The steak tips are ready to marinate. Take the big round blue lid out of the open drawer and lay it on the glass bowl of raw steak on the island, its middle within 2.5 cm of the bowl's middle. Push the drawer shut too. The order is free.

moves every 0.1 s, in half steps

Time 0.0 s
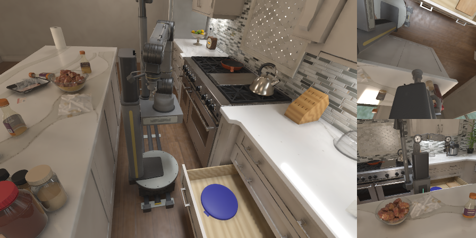C536 R475596419495600497569502427040e484539507

hold
R500502500
R500510500e500510500
R500520500e500522500
R500528500e500532500
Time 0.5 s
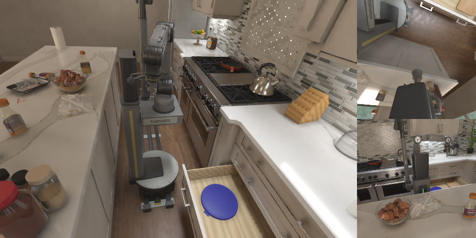C536 R475598419495600497569502427040e484542507

R500536500e500538500
R500546500e500540500
R500554500e500540500
R500548500e500540500
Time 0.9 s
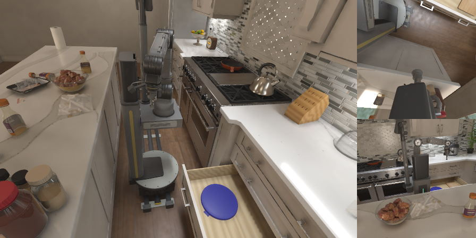C536 R475608419495600497569502427040e484550507

R500538500e500540500
R500538500e500540500
R500540500e500540500
R500538500e500540500
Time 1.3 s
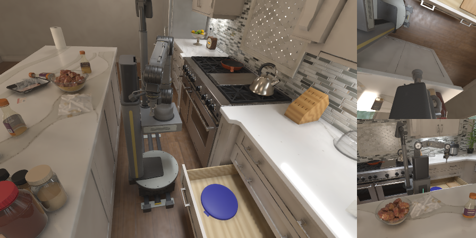C536 R475617419495600497569502427040e484559507

R500538500e500540500
R500538500e500540500
R500540500e500540500
R500540500e500540500
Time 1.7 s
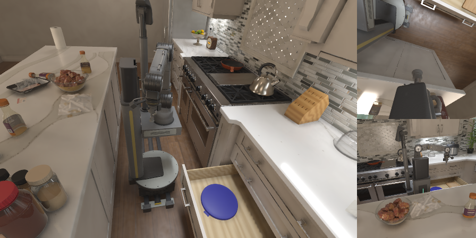C536 R475626419495600497569502427040e484568507

R500540500e500540500
R500542500e500540500
R500540500e500540500
R500538500e500540500
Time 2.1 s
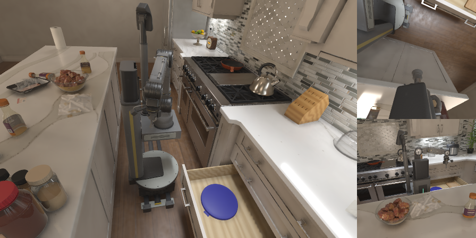C536 R475635419495600497569502427040e484577507

R500538500e500540500
R500540500e500540500
R500540500e500540500
R500538500e500540500
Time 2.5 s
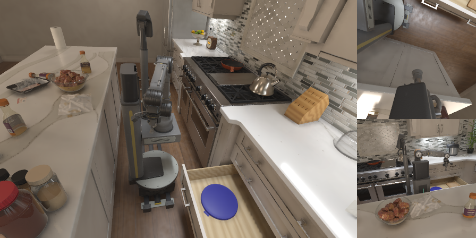C536 R475644419495600497569502427040e484586507

R500540500e500540500
R500540500e500540500
R500534500e500540500
R500526500e499538502
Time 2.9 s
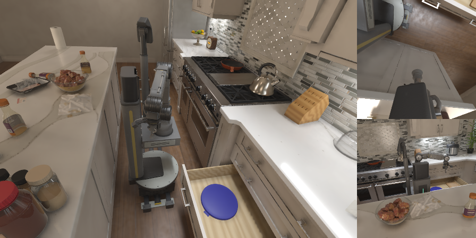C536 R475652419495600497569502427040e484595507

R500516500e499524502
Re500508500
R500502500
hold
hold
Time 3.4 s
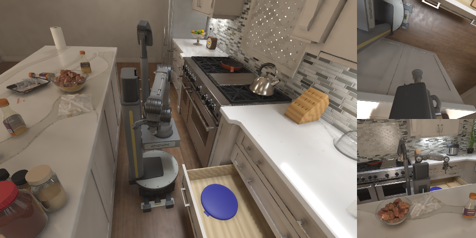C536 R475654419495600497569502427040e484598507

hold
R520512503502500494500
R542524506504500489500
R559534508503500484500
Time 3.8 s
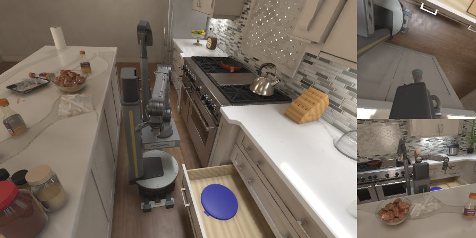C536 R481658419500600499569499427040e484598507

R571538508504500482500
R583544510505500479500
R591548513506500477500
R592550511507500475500
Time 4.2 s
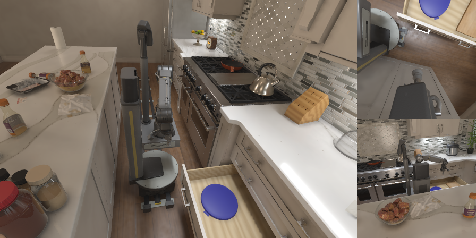C536 R500668422517599503568491427040e485598505

R592550511507500475500
R593550512507500475500
R593550512507500475500
R592550511507500475500
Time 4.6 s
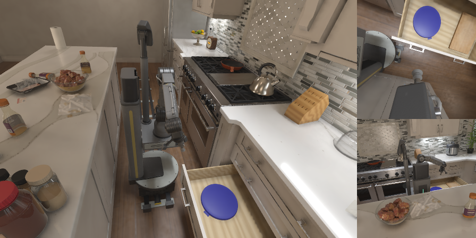C536 R521679424535593509565483426040e487599500

R593548512507500475500
R593550512507500475500e506512460
R592550511507500475500
R590550508507500473500
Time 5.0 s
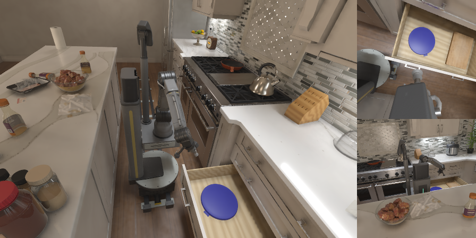C536 R541690427552584514562475425040e489602491

R592552509506500470500
R591554507507500468500
R590556502508500471500
R588558497505500485500
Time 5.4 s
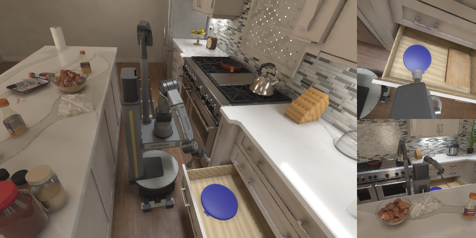C536 R562703428567571519556468423040e493608476

R586558496503498499500
R586560492504498508500
R582566484502498511500
R575574480502498511500
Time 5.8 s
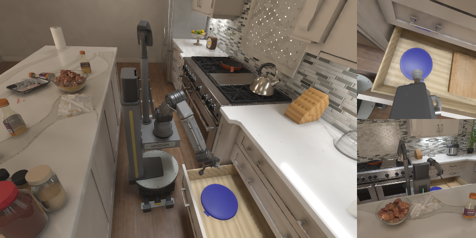C536 R580717426563574523559473424040e504619463

R566580481504496512500
R553588483502496513500
R543596486498498516500
R532600488494500523500
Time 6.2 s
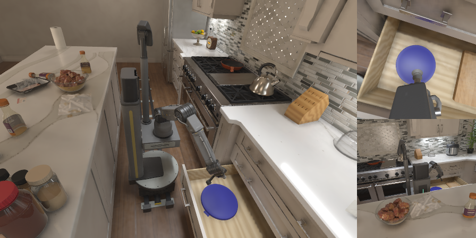C536 R592737422553581525564482425040e518635455

R524604492488500528500
R518604496484500528500
R513606498484500528500
R509604499486502529500
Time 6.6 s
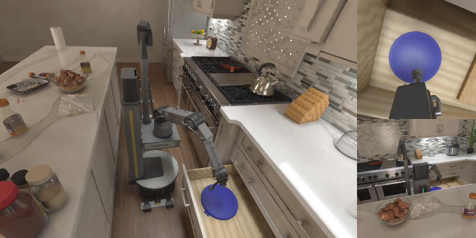C536 R595760422534593517567489427040e534650456

R507606498486502527500
R504604499487500525500
R504598501488500523500
R504586501488500521500
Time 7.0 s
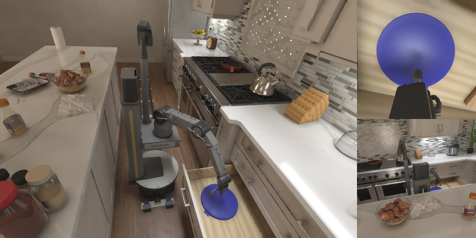C536 R597783422516598508568495427040e547669462

R503572499490500518500
R502556501491500514500
R502540501495500509500
R502520501
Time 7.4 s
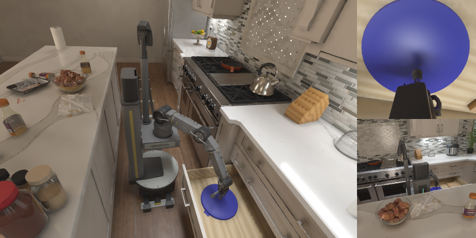C536 R597794422507600504569498427040e551683466

R500506500499500502500
hold
hold
R498502499500500500460
R500504500
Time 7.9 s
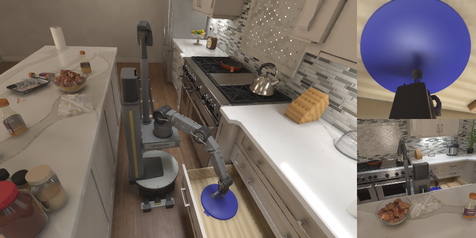C536 R597794422506600503569498427040e552684466

R501508503
R501510503
R502510501
R502510501
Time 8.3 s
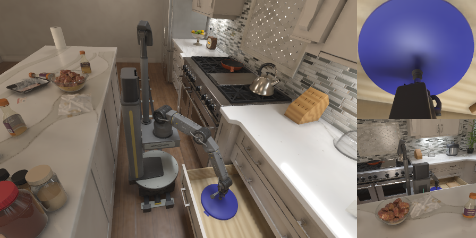C536 R597796422506600503569498427000e552686466

R500512500
R500512500
R502510501
R502508501
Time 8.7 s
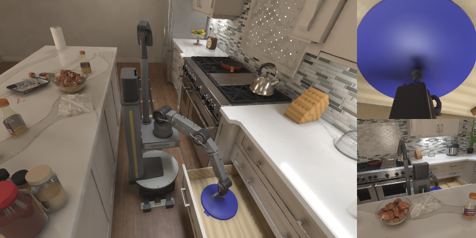C536 R598798422506600503569498427000e551689466

R499510502
R499512502
R500512500
R500500500
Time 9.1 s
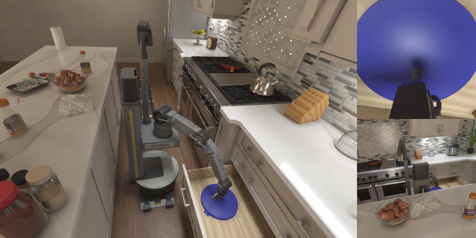C536 R598800423506600503569498427000e551690467

hold
hold
hold
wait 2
R499484497
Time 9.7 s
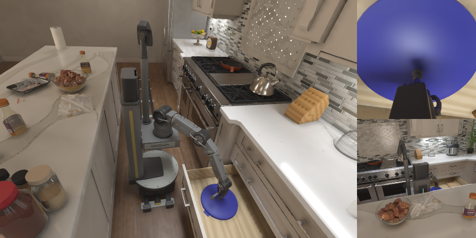C536 R597800423506600503569498427000e551690467

R495468496
R489456496
R487448493
R485440488507500492500
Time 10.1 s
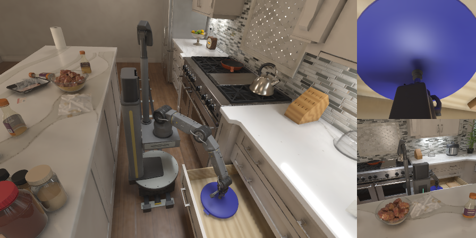C536 R596791421507600503569498427000e551680466

R481434487514500484500
R476422483517500483500
R476408485517500481500
R477398488514502479500
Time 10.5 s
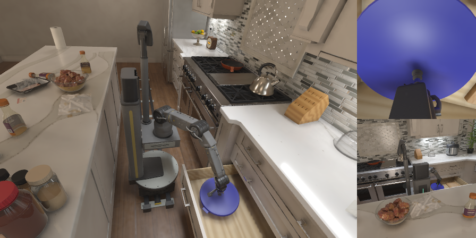C536 R591774418520597514568497427000e541663457

R479394493511502481500
R482392498509504480500e446416496
R484392498509504482500
R487392500508502484500
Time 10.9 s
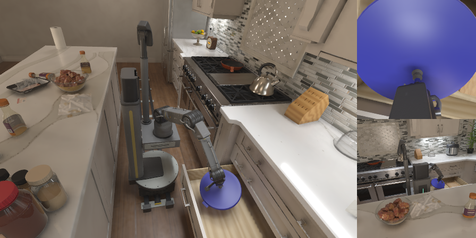C536 R587750417534592519565491425000e529644456

R487392500508502484500
R490392499505504485500
R492392497503504484500
R497392497502504484500
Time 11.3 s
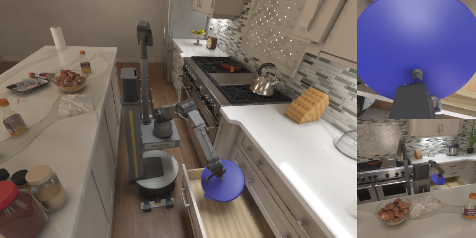C536 R584726417546586521562486423000e518629460

R498392495501506485500
R498392495501506485500
R499390496499504485500
R500390494499506485500
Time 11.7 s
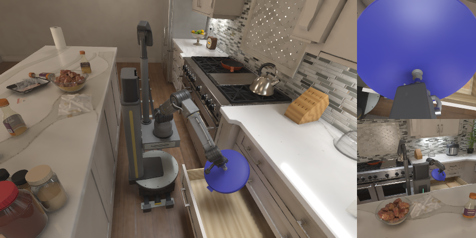C536 R584701416556580519557479420000e510619467

R498392493501506485500
R494392492501504485500
R495392490500504487500
R491394488498506489500
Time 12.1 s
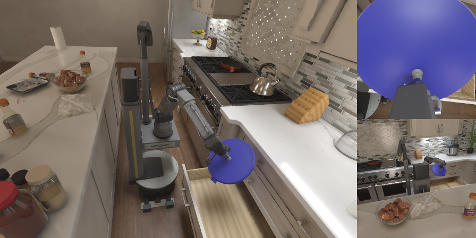C536 R583677415565574516551473418000e504612474

R489394488495506490500
R488394487492508493500
R484394484491508497500
R481394483491508497500
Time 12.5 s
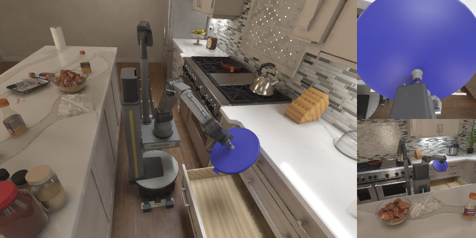C536 R580653412570571508544466417000e500607481

R479396482491508497500
R479396482489508496500
R478396479489508496500
R478396479491508497500
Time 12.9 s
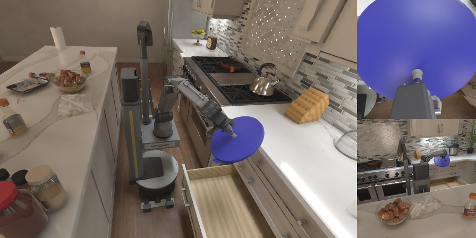C536 R575630407572570498538458418000e498605485

R478398479491508497500
R479406482491508497500
R482414485491508497500
R486430486492506497500
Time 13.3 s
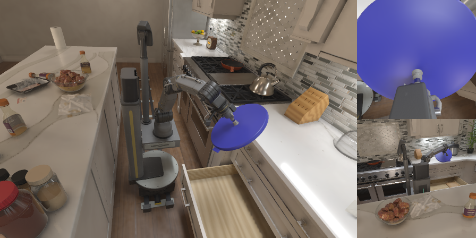C536 R570609404572568488532452419000e499606482

R489448490495504496500
R494472494
hold
hold
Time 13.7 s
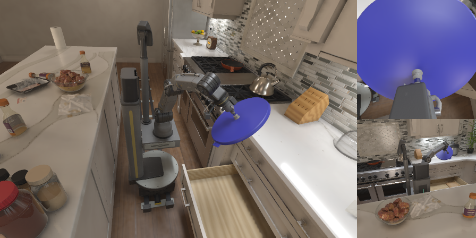C536 R569602402573567486530449419000e499608480

R500498500
hold
hold
hold
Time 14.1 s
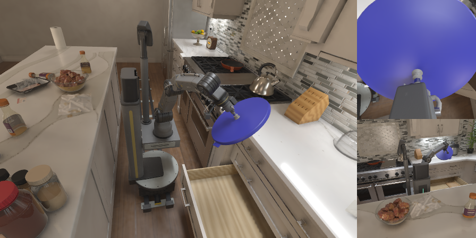C536 R569601402573566486530449419000e499608480

R500492500e499490502
R500478500e499476502
R500466500e499464502
R500456500e501460498
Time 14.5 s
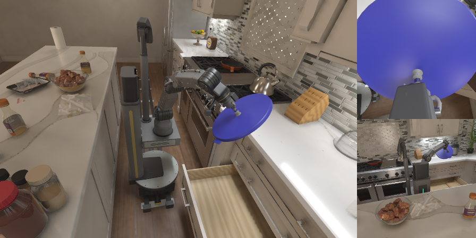C536 R569596402573566486530449419000e499603480

R500446500e505462493
R500450500e502462494
R500456500e501460498
R500460500e500458500
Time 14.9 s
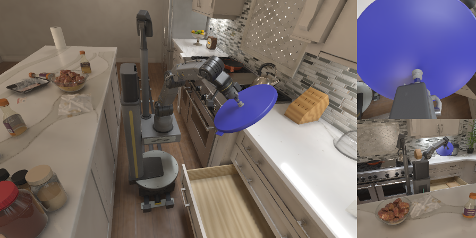C536 R569585402573566486530449419000e500595479

R500460500e500458500
R500462500e499458502
R500460500e500460500
R500458500e500460500
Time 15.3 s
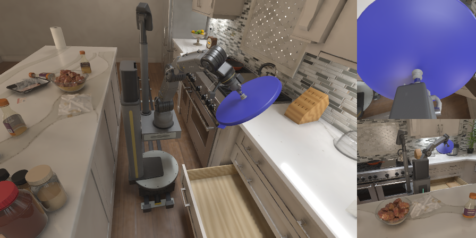C536 R569576402573566486530449419000e500585479

R500460500e499458502
R500470500e495454507
R499482502e495464509
hold
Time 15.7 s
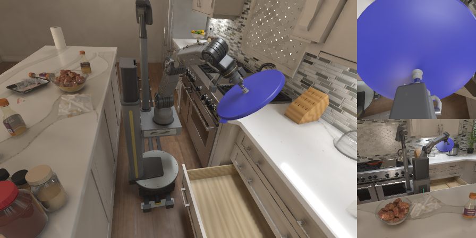C536 R569570402573566486530449419000e499576480

hold
hold
hold
hold
B500501497
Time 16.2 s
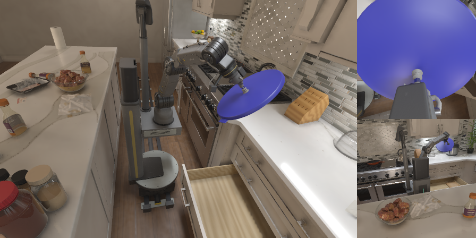C536 R569570402573566486530449419000e499576480

B500502492
B500503486
B500505480
B500507473
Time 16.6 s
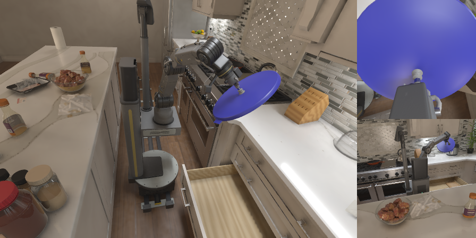C536 R563570399573566482526449418000e498576480

B500509467
B499510462
B498512457
B499514451
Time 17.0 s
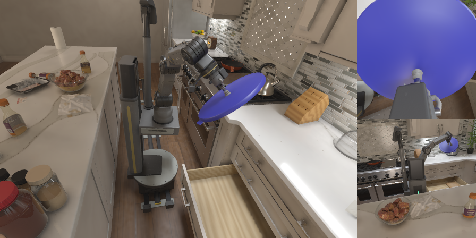C536 R546570393570566473515450415000e492576482

B498516446
B496518442
B495519438
B494521434
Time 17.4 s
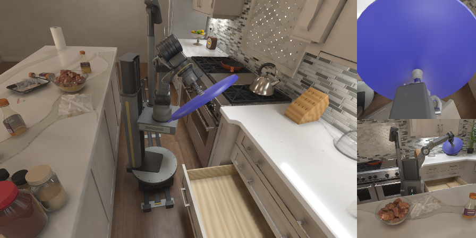C536 R520570389564566461499449414000e484576486

B493522430
B490523426
B488524424
B487525422
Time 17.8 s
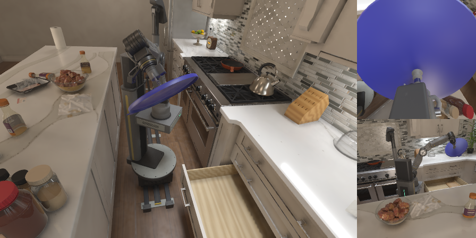C536 R484570392553566447480450416000e472576494

B485525420
B482525418
B480524418
B479523417
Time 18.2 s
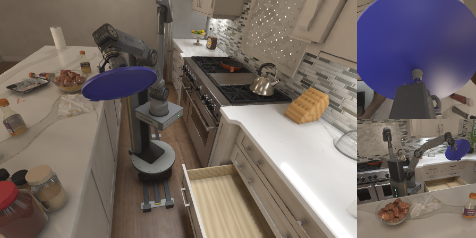C536 R444570405538566435459449424000e458576507

B477521417
B476519417
B476518418
B475516420
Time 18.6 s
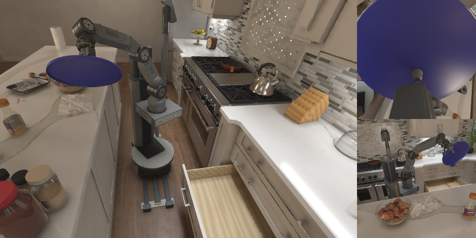C536 R405570427520566428441449437000e445576522

R498500499 B475514421
B475512423
B476509426
B477507430
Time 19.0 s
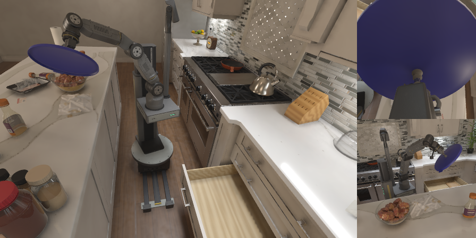C536 R371570456503566425428449453000e432576539

B479506433
B480504437
B482502441
B484502445
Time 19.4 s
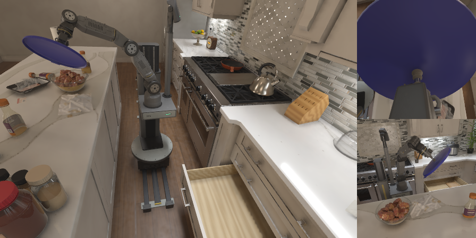C536 R347570483488566426420450467000e424576554

B486501450
B487500455
B489500461
B491500466
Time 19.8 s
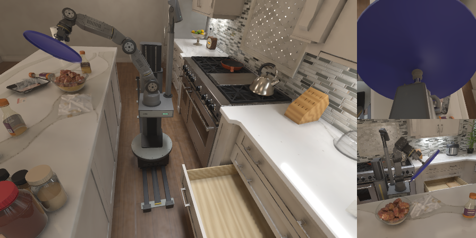C536 R334570504478566428417449478000e419576564

B493499472
B495499478
B496500484
B497500490
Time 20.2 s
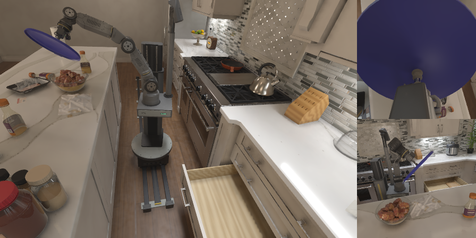C536 R328570513474566430415449483000e416576569

hold
hold
hold
hold
hold
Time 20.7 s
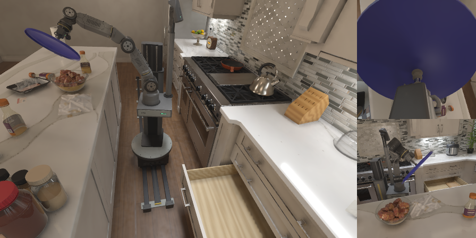C536 R328570514474566430415449484000e416576570

R495514513505502498500
R490532528510504495500
R483546541513504492500
R481552546516504491500
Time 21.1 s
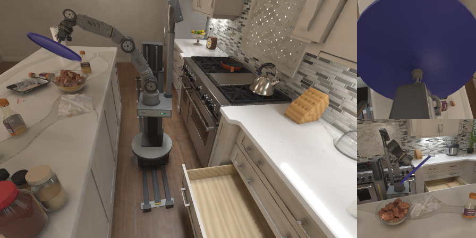C536 R326576519475572435413453483000e416576570

R477562553519506488500
R477568560524508487500
R476572562524506487500
R476570562524506487500
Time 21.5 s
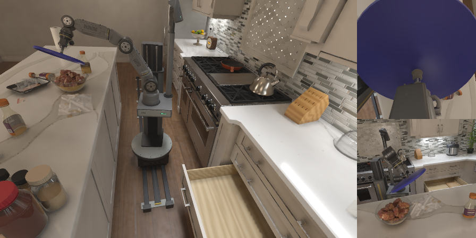C536 R321591532479583449408465480000e412578571

R475568559526508486500
R476568555529510485500
R480564552529508485500
R480562552526508486500
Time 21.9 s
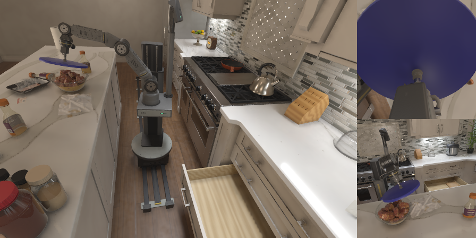C536 R315606545487594468404480480000e406582571

R480564552524508487500
R480566552521506488500
R482558545519506490500
R486546533519506490500
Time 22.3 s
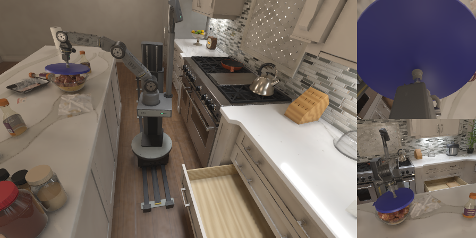C536 R311620556495599484402492483000e399588570

R492532523515504493500
R495522515510504495500
R497510508506502496500
R497502501503500499500
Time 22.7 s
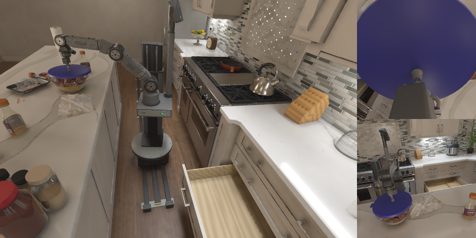C536 R310625560499600493401498486000e396591569

hold
hold
R499502497
R497504497
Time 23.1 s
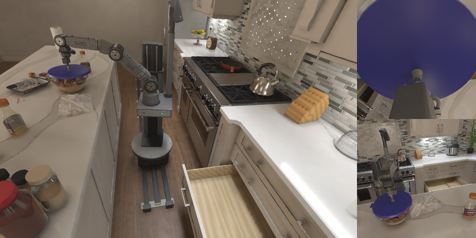C536 R309626559499600494401498485000e396591569

R495508496
R496508494
R496508494
R496508494
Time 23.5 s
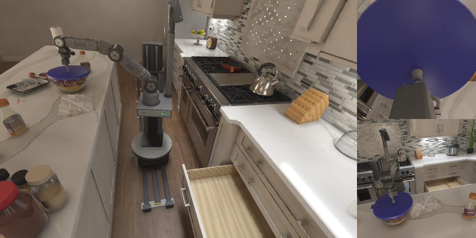C536 R308628558499600494401498485000e395592569

R495508496
R495506496
R497508497
R499510497
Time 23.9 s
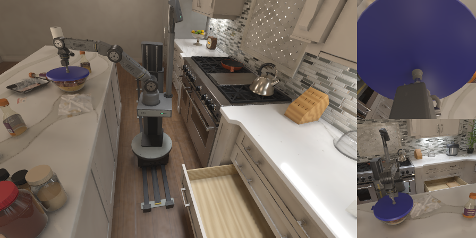C536 R307629558499600493401498485000e394593568

R499510497
R499510497
R498510499
R500510500
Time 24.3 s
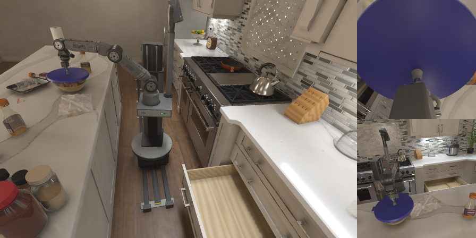C536 R307632557499600494401498485000e394593568

R500512500
R500512500
R500512500
R500498500
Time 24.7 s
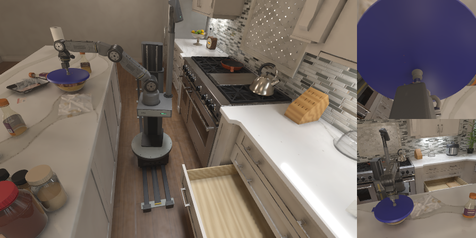C536 R307633557498600494401497485000e394592568

hold
hold
hold
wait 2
R501502498500500500530
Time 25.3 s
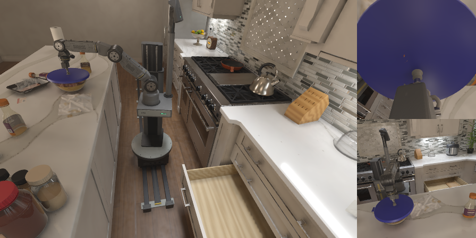C536 R307633557499600494401498485000e394593568

hold
hold
R500500500
hold
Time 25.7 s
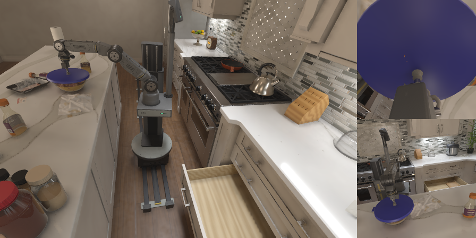C536 R307633557499600494401498485040e394593568

hold
hold
hold
R500496500
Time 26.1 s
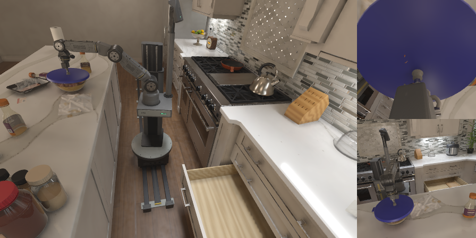C536 R307633557499600494401498485040e394593568

R501486496
R505474491
R516466478
R526464462497500501500
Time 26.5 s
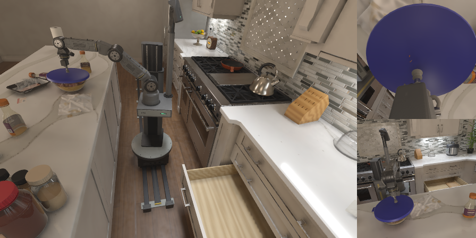C536 R309627554498600493401497485040e395592567

R535466449489504502500
R543470437481506506500
R551474427478506509500
R556478420475506510500
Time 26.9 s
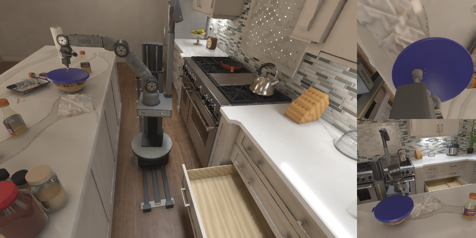C536 R320620539492598479401490490040e407583566

R556482418476506508500
R560484419478504509500
R564488421480504510500
R566490421479506505500
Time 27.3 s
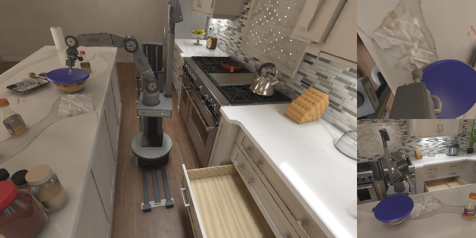C536 R333617521485592464402482497040e422574567

R567494424476504496500
R568496427474502489500
R572496428474500484500
R574498429472500482500
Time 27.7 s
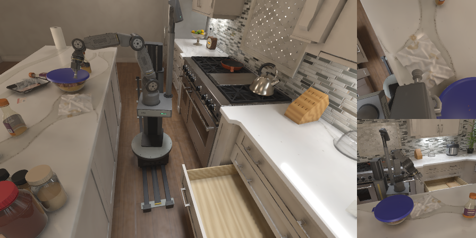C536 R349617504492584447400491501040e431571568

R573502430473500480500
R573502432473500480500
R568502439476500483500
R561502447480500484500
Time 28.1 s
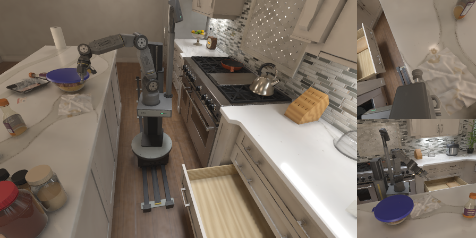C536 R365617490502573432400505502040e437569569

R549504458481500487500
R536504470486500491500
R518500485493500495500
hold
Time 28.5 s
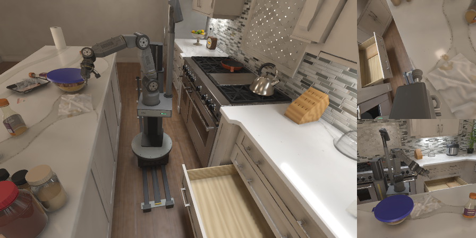C536 R371617484506567426401511501040e439569569

hold
hold
B503500504
B510501512
B519503524
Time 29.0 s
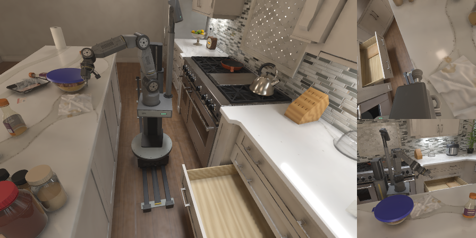C536 R374617479508567426401511499040e440569567

B529505535
B538505545
B546504554
B552503562
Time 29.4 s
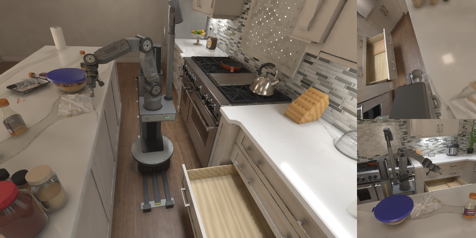C536 R395617451519567428402511484040e446569550

B558501568
B562497572
B565494575
B566491576
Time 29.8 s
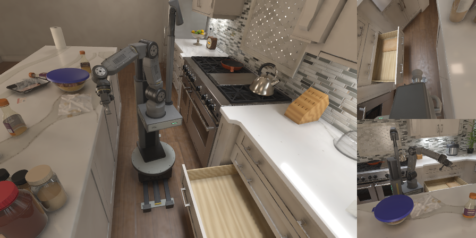C536 R431618413535567434408511462040e458569521

B564486576
B561483574
B557481570
B550479564
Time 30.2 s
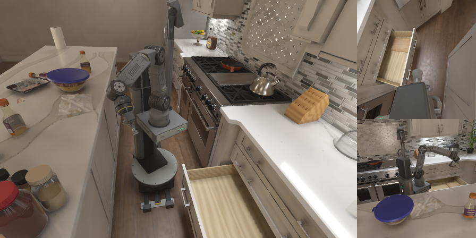C536 R467618381548567444419511443040e470569493

B543479557
B536481548
B528484539
B519488529
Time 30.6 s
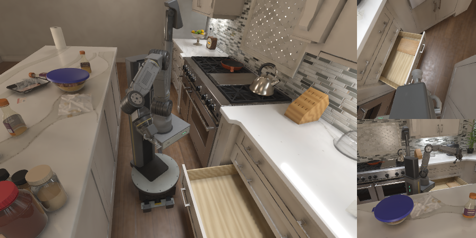C536 R489618366556567451428511432040e478569475

B511492518
B505497507
hold
hold
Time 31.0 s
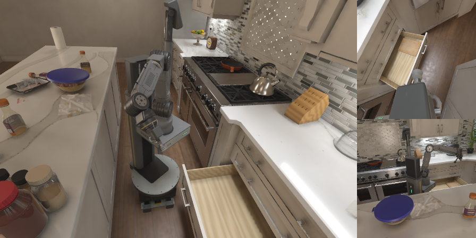C536 R493617364557567452429511430040e480569472

hold
hold
R504522506504498499500
R511546512508496496500
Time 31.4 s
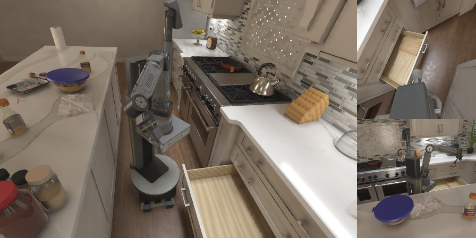C536 R493621365558568454430513430040e480569472

R516564516510494495500
R518576521515494495500
R519588524517494493500
R523596525518492491500
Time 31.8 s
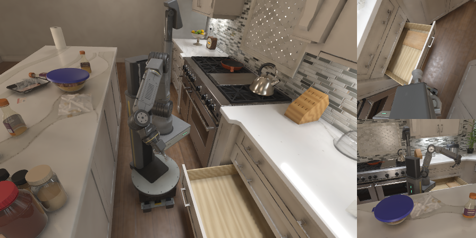C536 R497639370563569465434524429040e479570467

R523602525518490491500
R522602527517492493500
R522602527517492493500
R522602527517492493500
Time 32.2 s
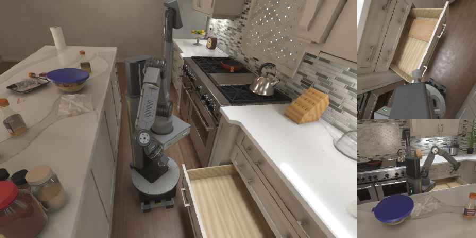C536 R503662376569569479441537428040e476574457

R521602524517492493500
R521602524517492493500
R519604524515494495500
R519602524514494496500
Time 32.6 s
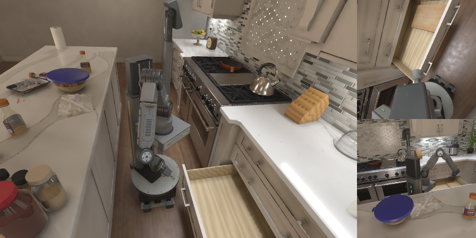C536 R507685381574567491447549431040e473582442

R521602524514494496500
R520602522513494498500
R518600521511494500500
R518600521511496500500
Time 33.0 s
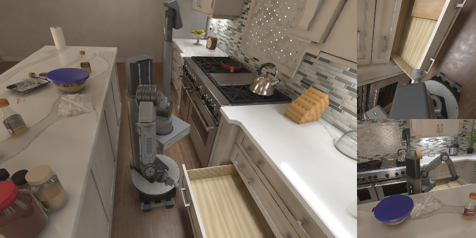C536 R512707386575566501451556433040e471595427

R518600521511496500500
R519598519511496500500
R519598519511496500500
R519598519511496500500
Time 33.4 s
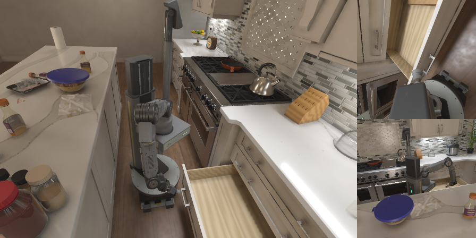C536 R516730390575565509454562437040e470613416

R517596519509496499500
R516596521509496499500
R516596521511494500500
R519596519511494500500
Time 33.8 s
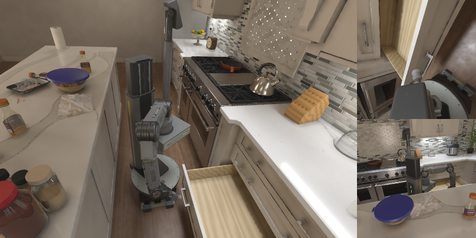C536 R520751395576563518457568440040e471634408

R525592519511496500500
R533582520509498499500
R548560519504498499500
R559536519
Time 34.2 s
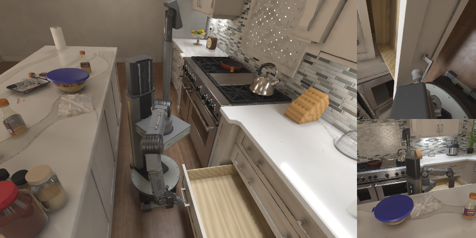C536 R529767399576561523459572443040e477652406

R562516516
R557504512
R557500512
R561500513
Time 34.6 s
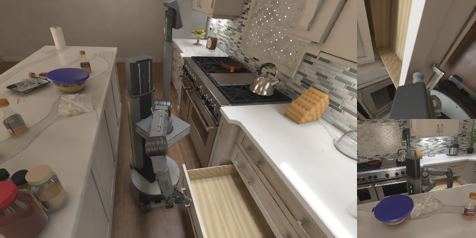C536 R541769402576561522459571443040e482655406

R579498517
R591500519
R601500521
R608500523e565510508
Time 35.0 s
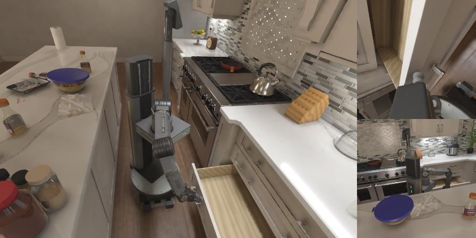C536 R561769405576561522459571443040e491657406

R612498525e573514511
R614498525e565514514
R612498525
R612500525
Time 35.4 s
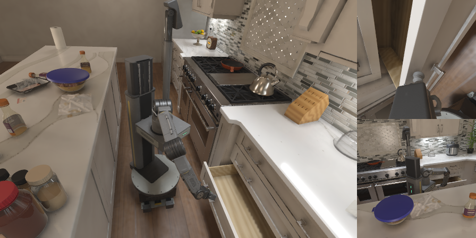C536 R584769410576561522459571443040e505661409

R612500525
R613498523
R613498523
R610500524
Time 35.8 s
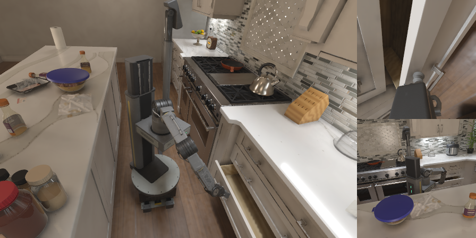C536 R608769415576561523459571443040e522665416

R602500523
R590498521
R575498516
R561500513
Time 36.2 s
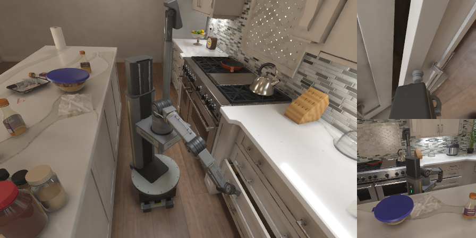C536 R626769419576561523459571443040e536670427

R547500510
R533498508
R518498502
hold
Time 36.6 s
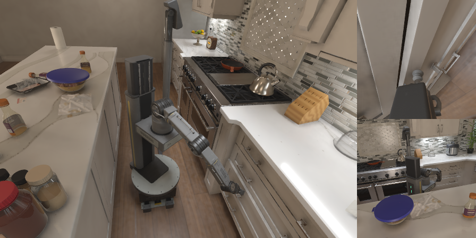C536 R632768420576561523459571443040e540673433

R502500501
hold
R502500501
R506500502
R510500501
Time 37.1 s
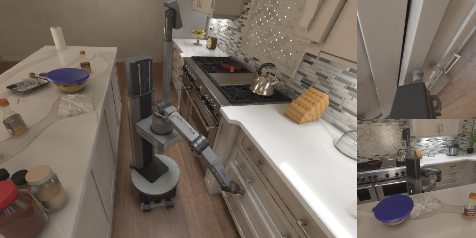C536 R632769421576561523459571443040e541674433

R512500502
R512500502
R509500503
R510500501
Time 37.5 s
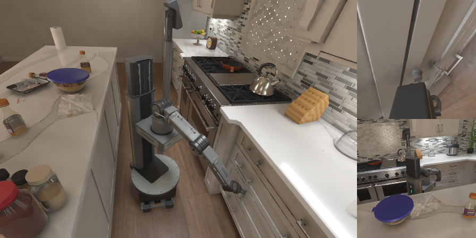C536 R635768421576561523459571443040e542675435

R510500501
R509500503
R511500504
R512500502
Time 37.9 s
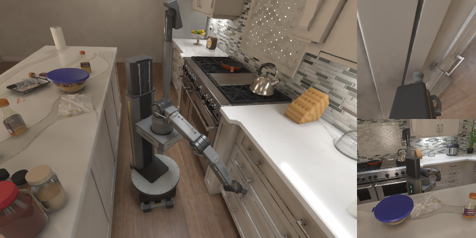C536 R637769422576561523459571443040e543676437

R512498502
R500500500
hold
hold
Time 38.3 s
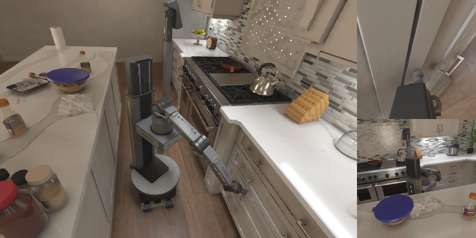C536 R636769421576561523459572443040e543677437

hold
hold
hold
R490494499
R473490497
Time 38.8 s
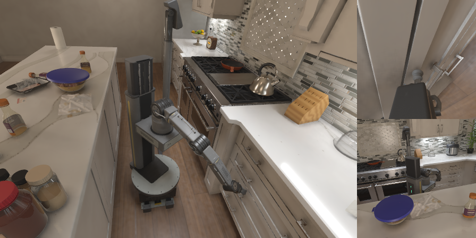C536 R635768421576561522459571443040e543675436

R459486496
R447482494
R434472494
R427466496
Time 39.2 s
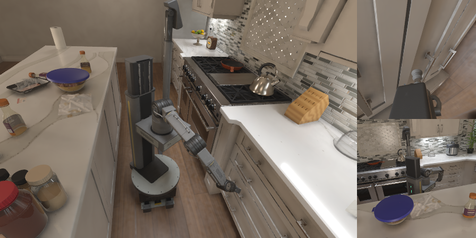C536 R622763420576561522459571443040e534666424

R425460497
R427460497
R436462496
R448468498
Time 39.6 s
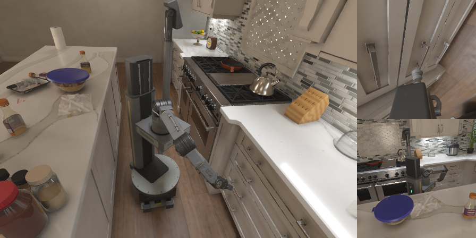C536 R607754419576561522459571443040e518656413

R460474499
R471480498
R483490500
hold
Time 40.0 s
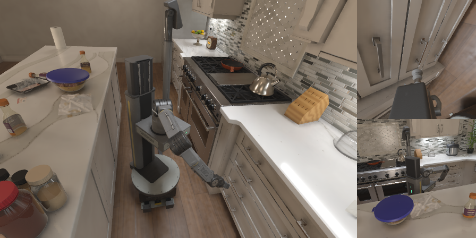C536 R602751419576561522459571443040e511651410

hold
hold
hold
hold
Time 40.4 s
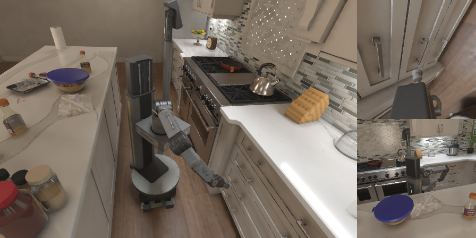C536 R602751419576561522459571443040e511651410

hold
hold
hold
hold
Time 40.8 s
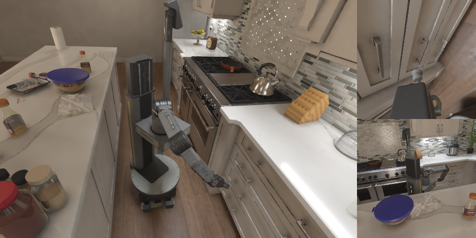C536 R602751419576561523459571443040e511651410

done
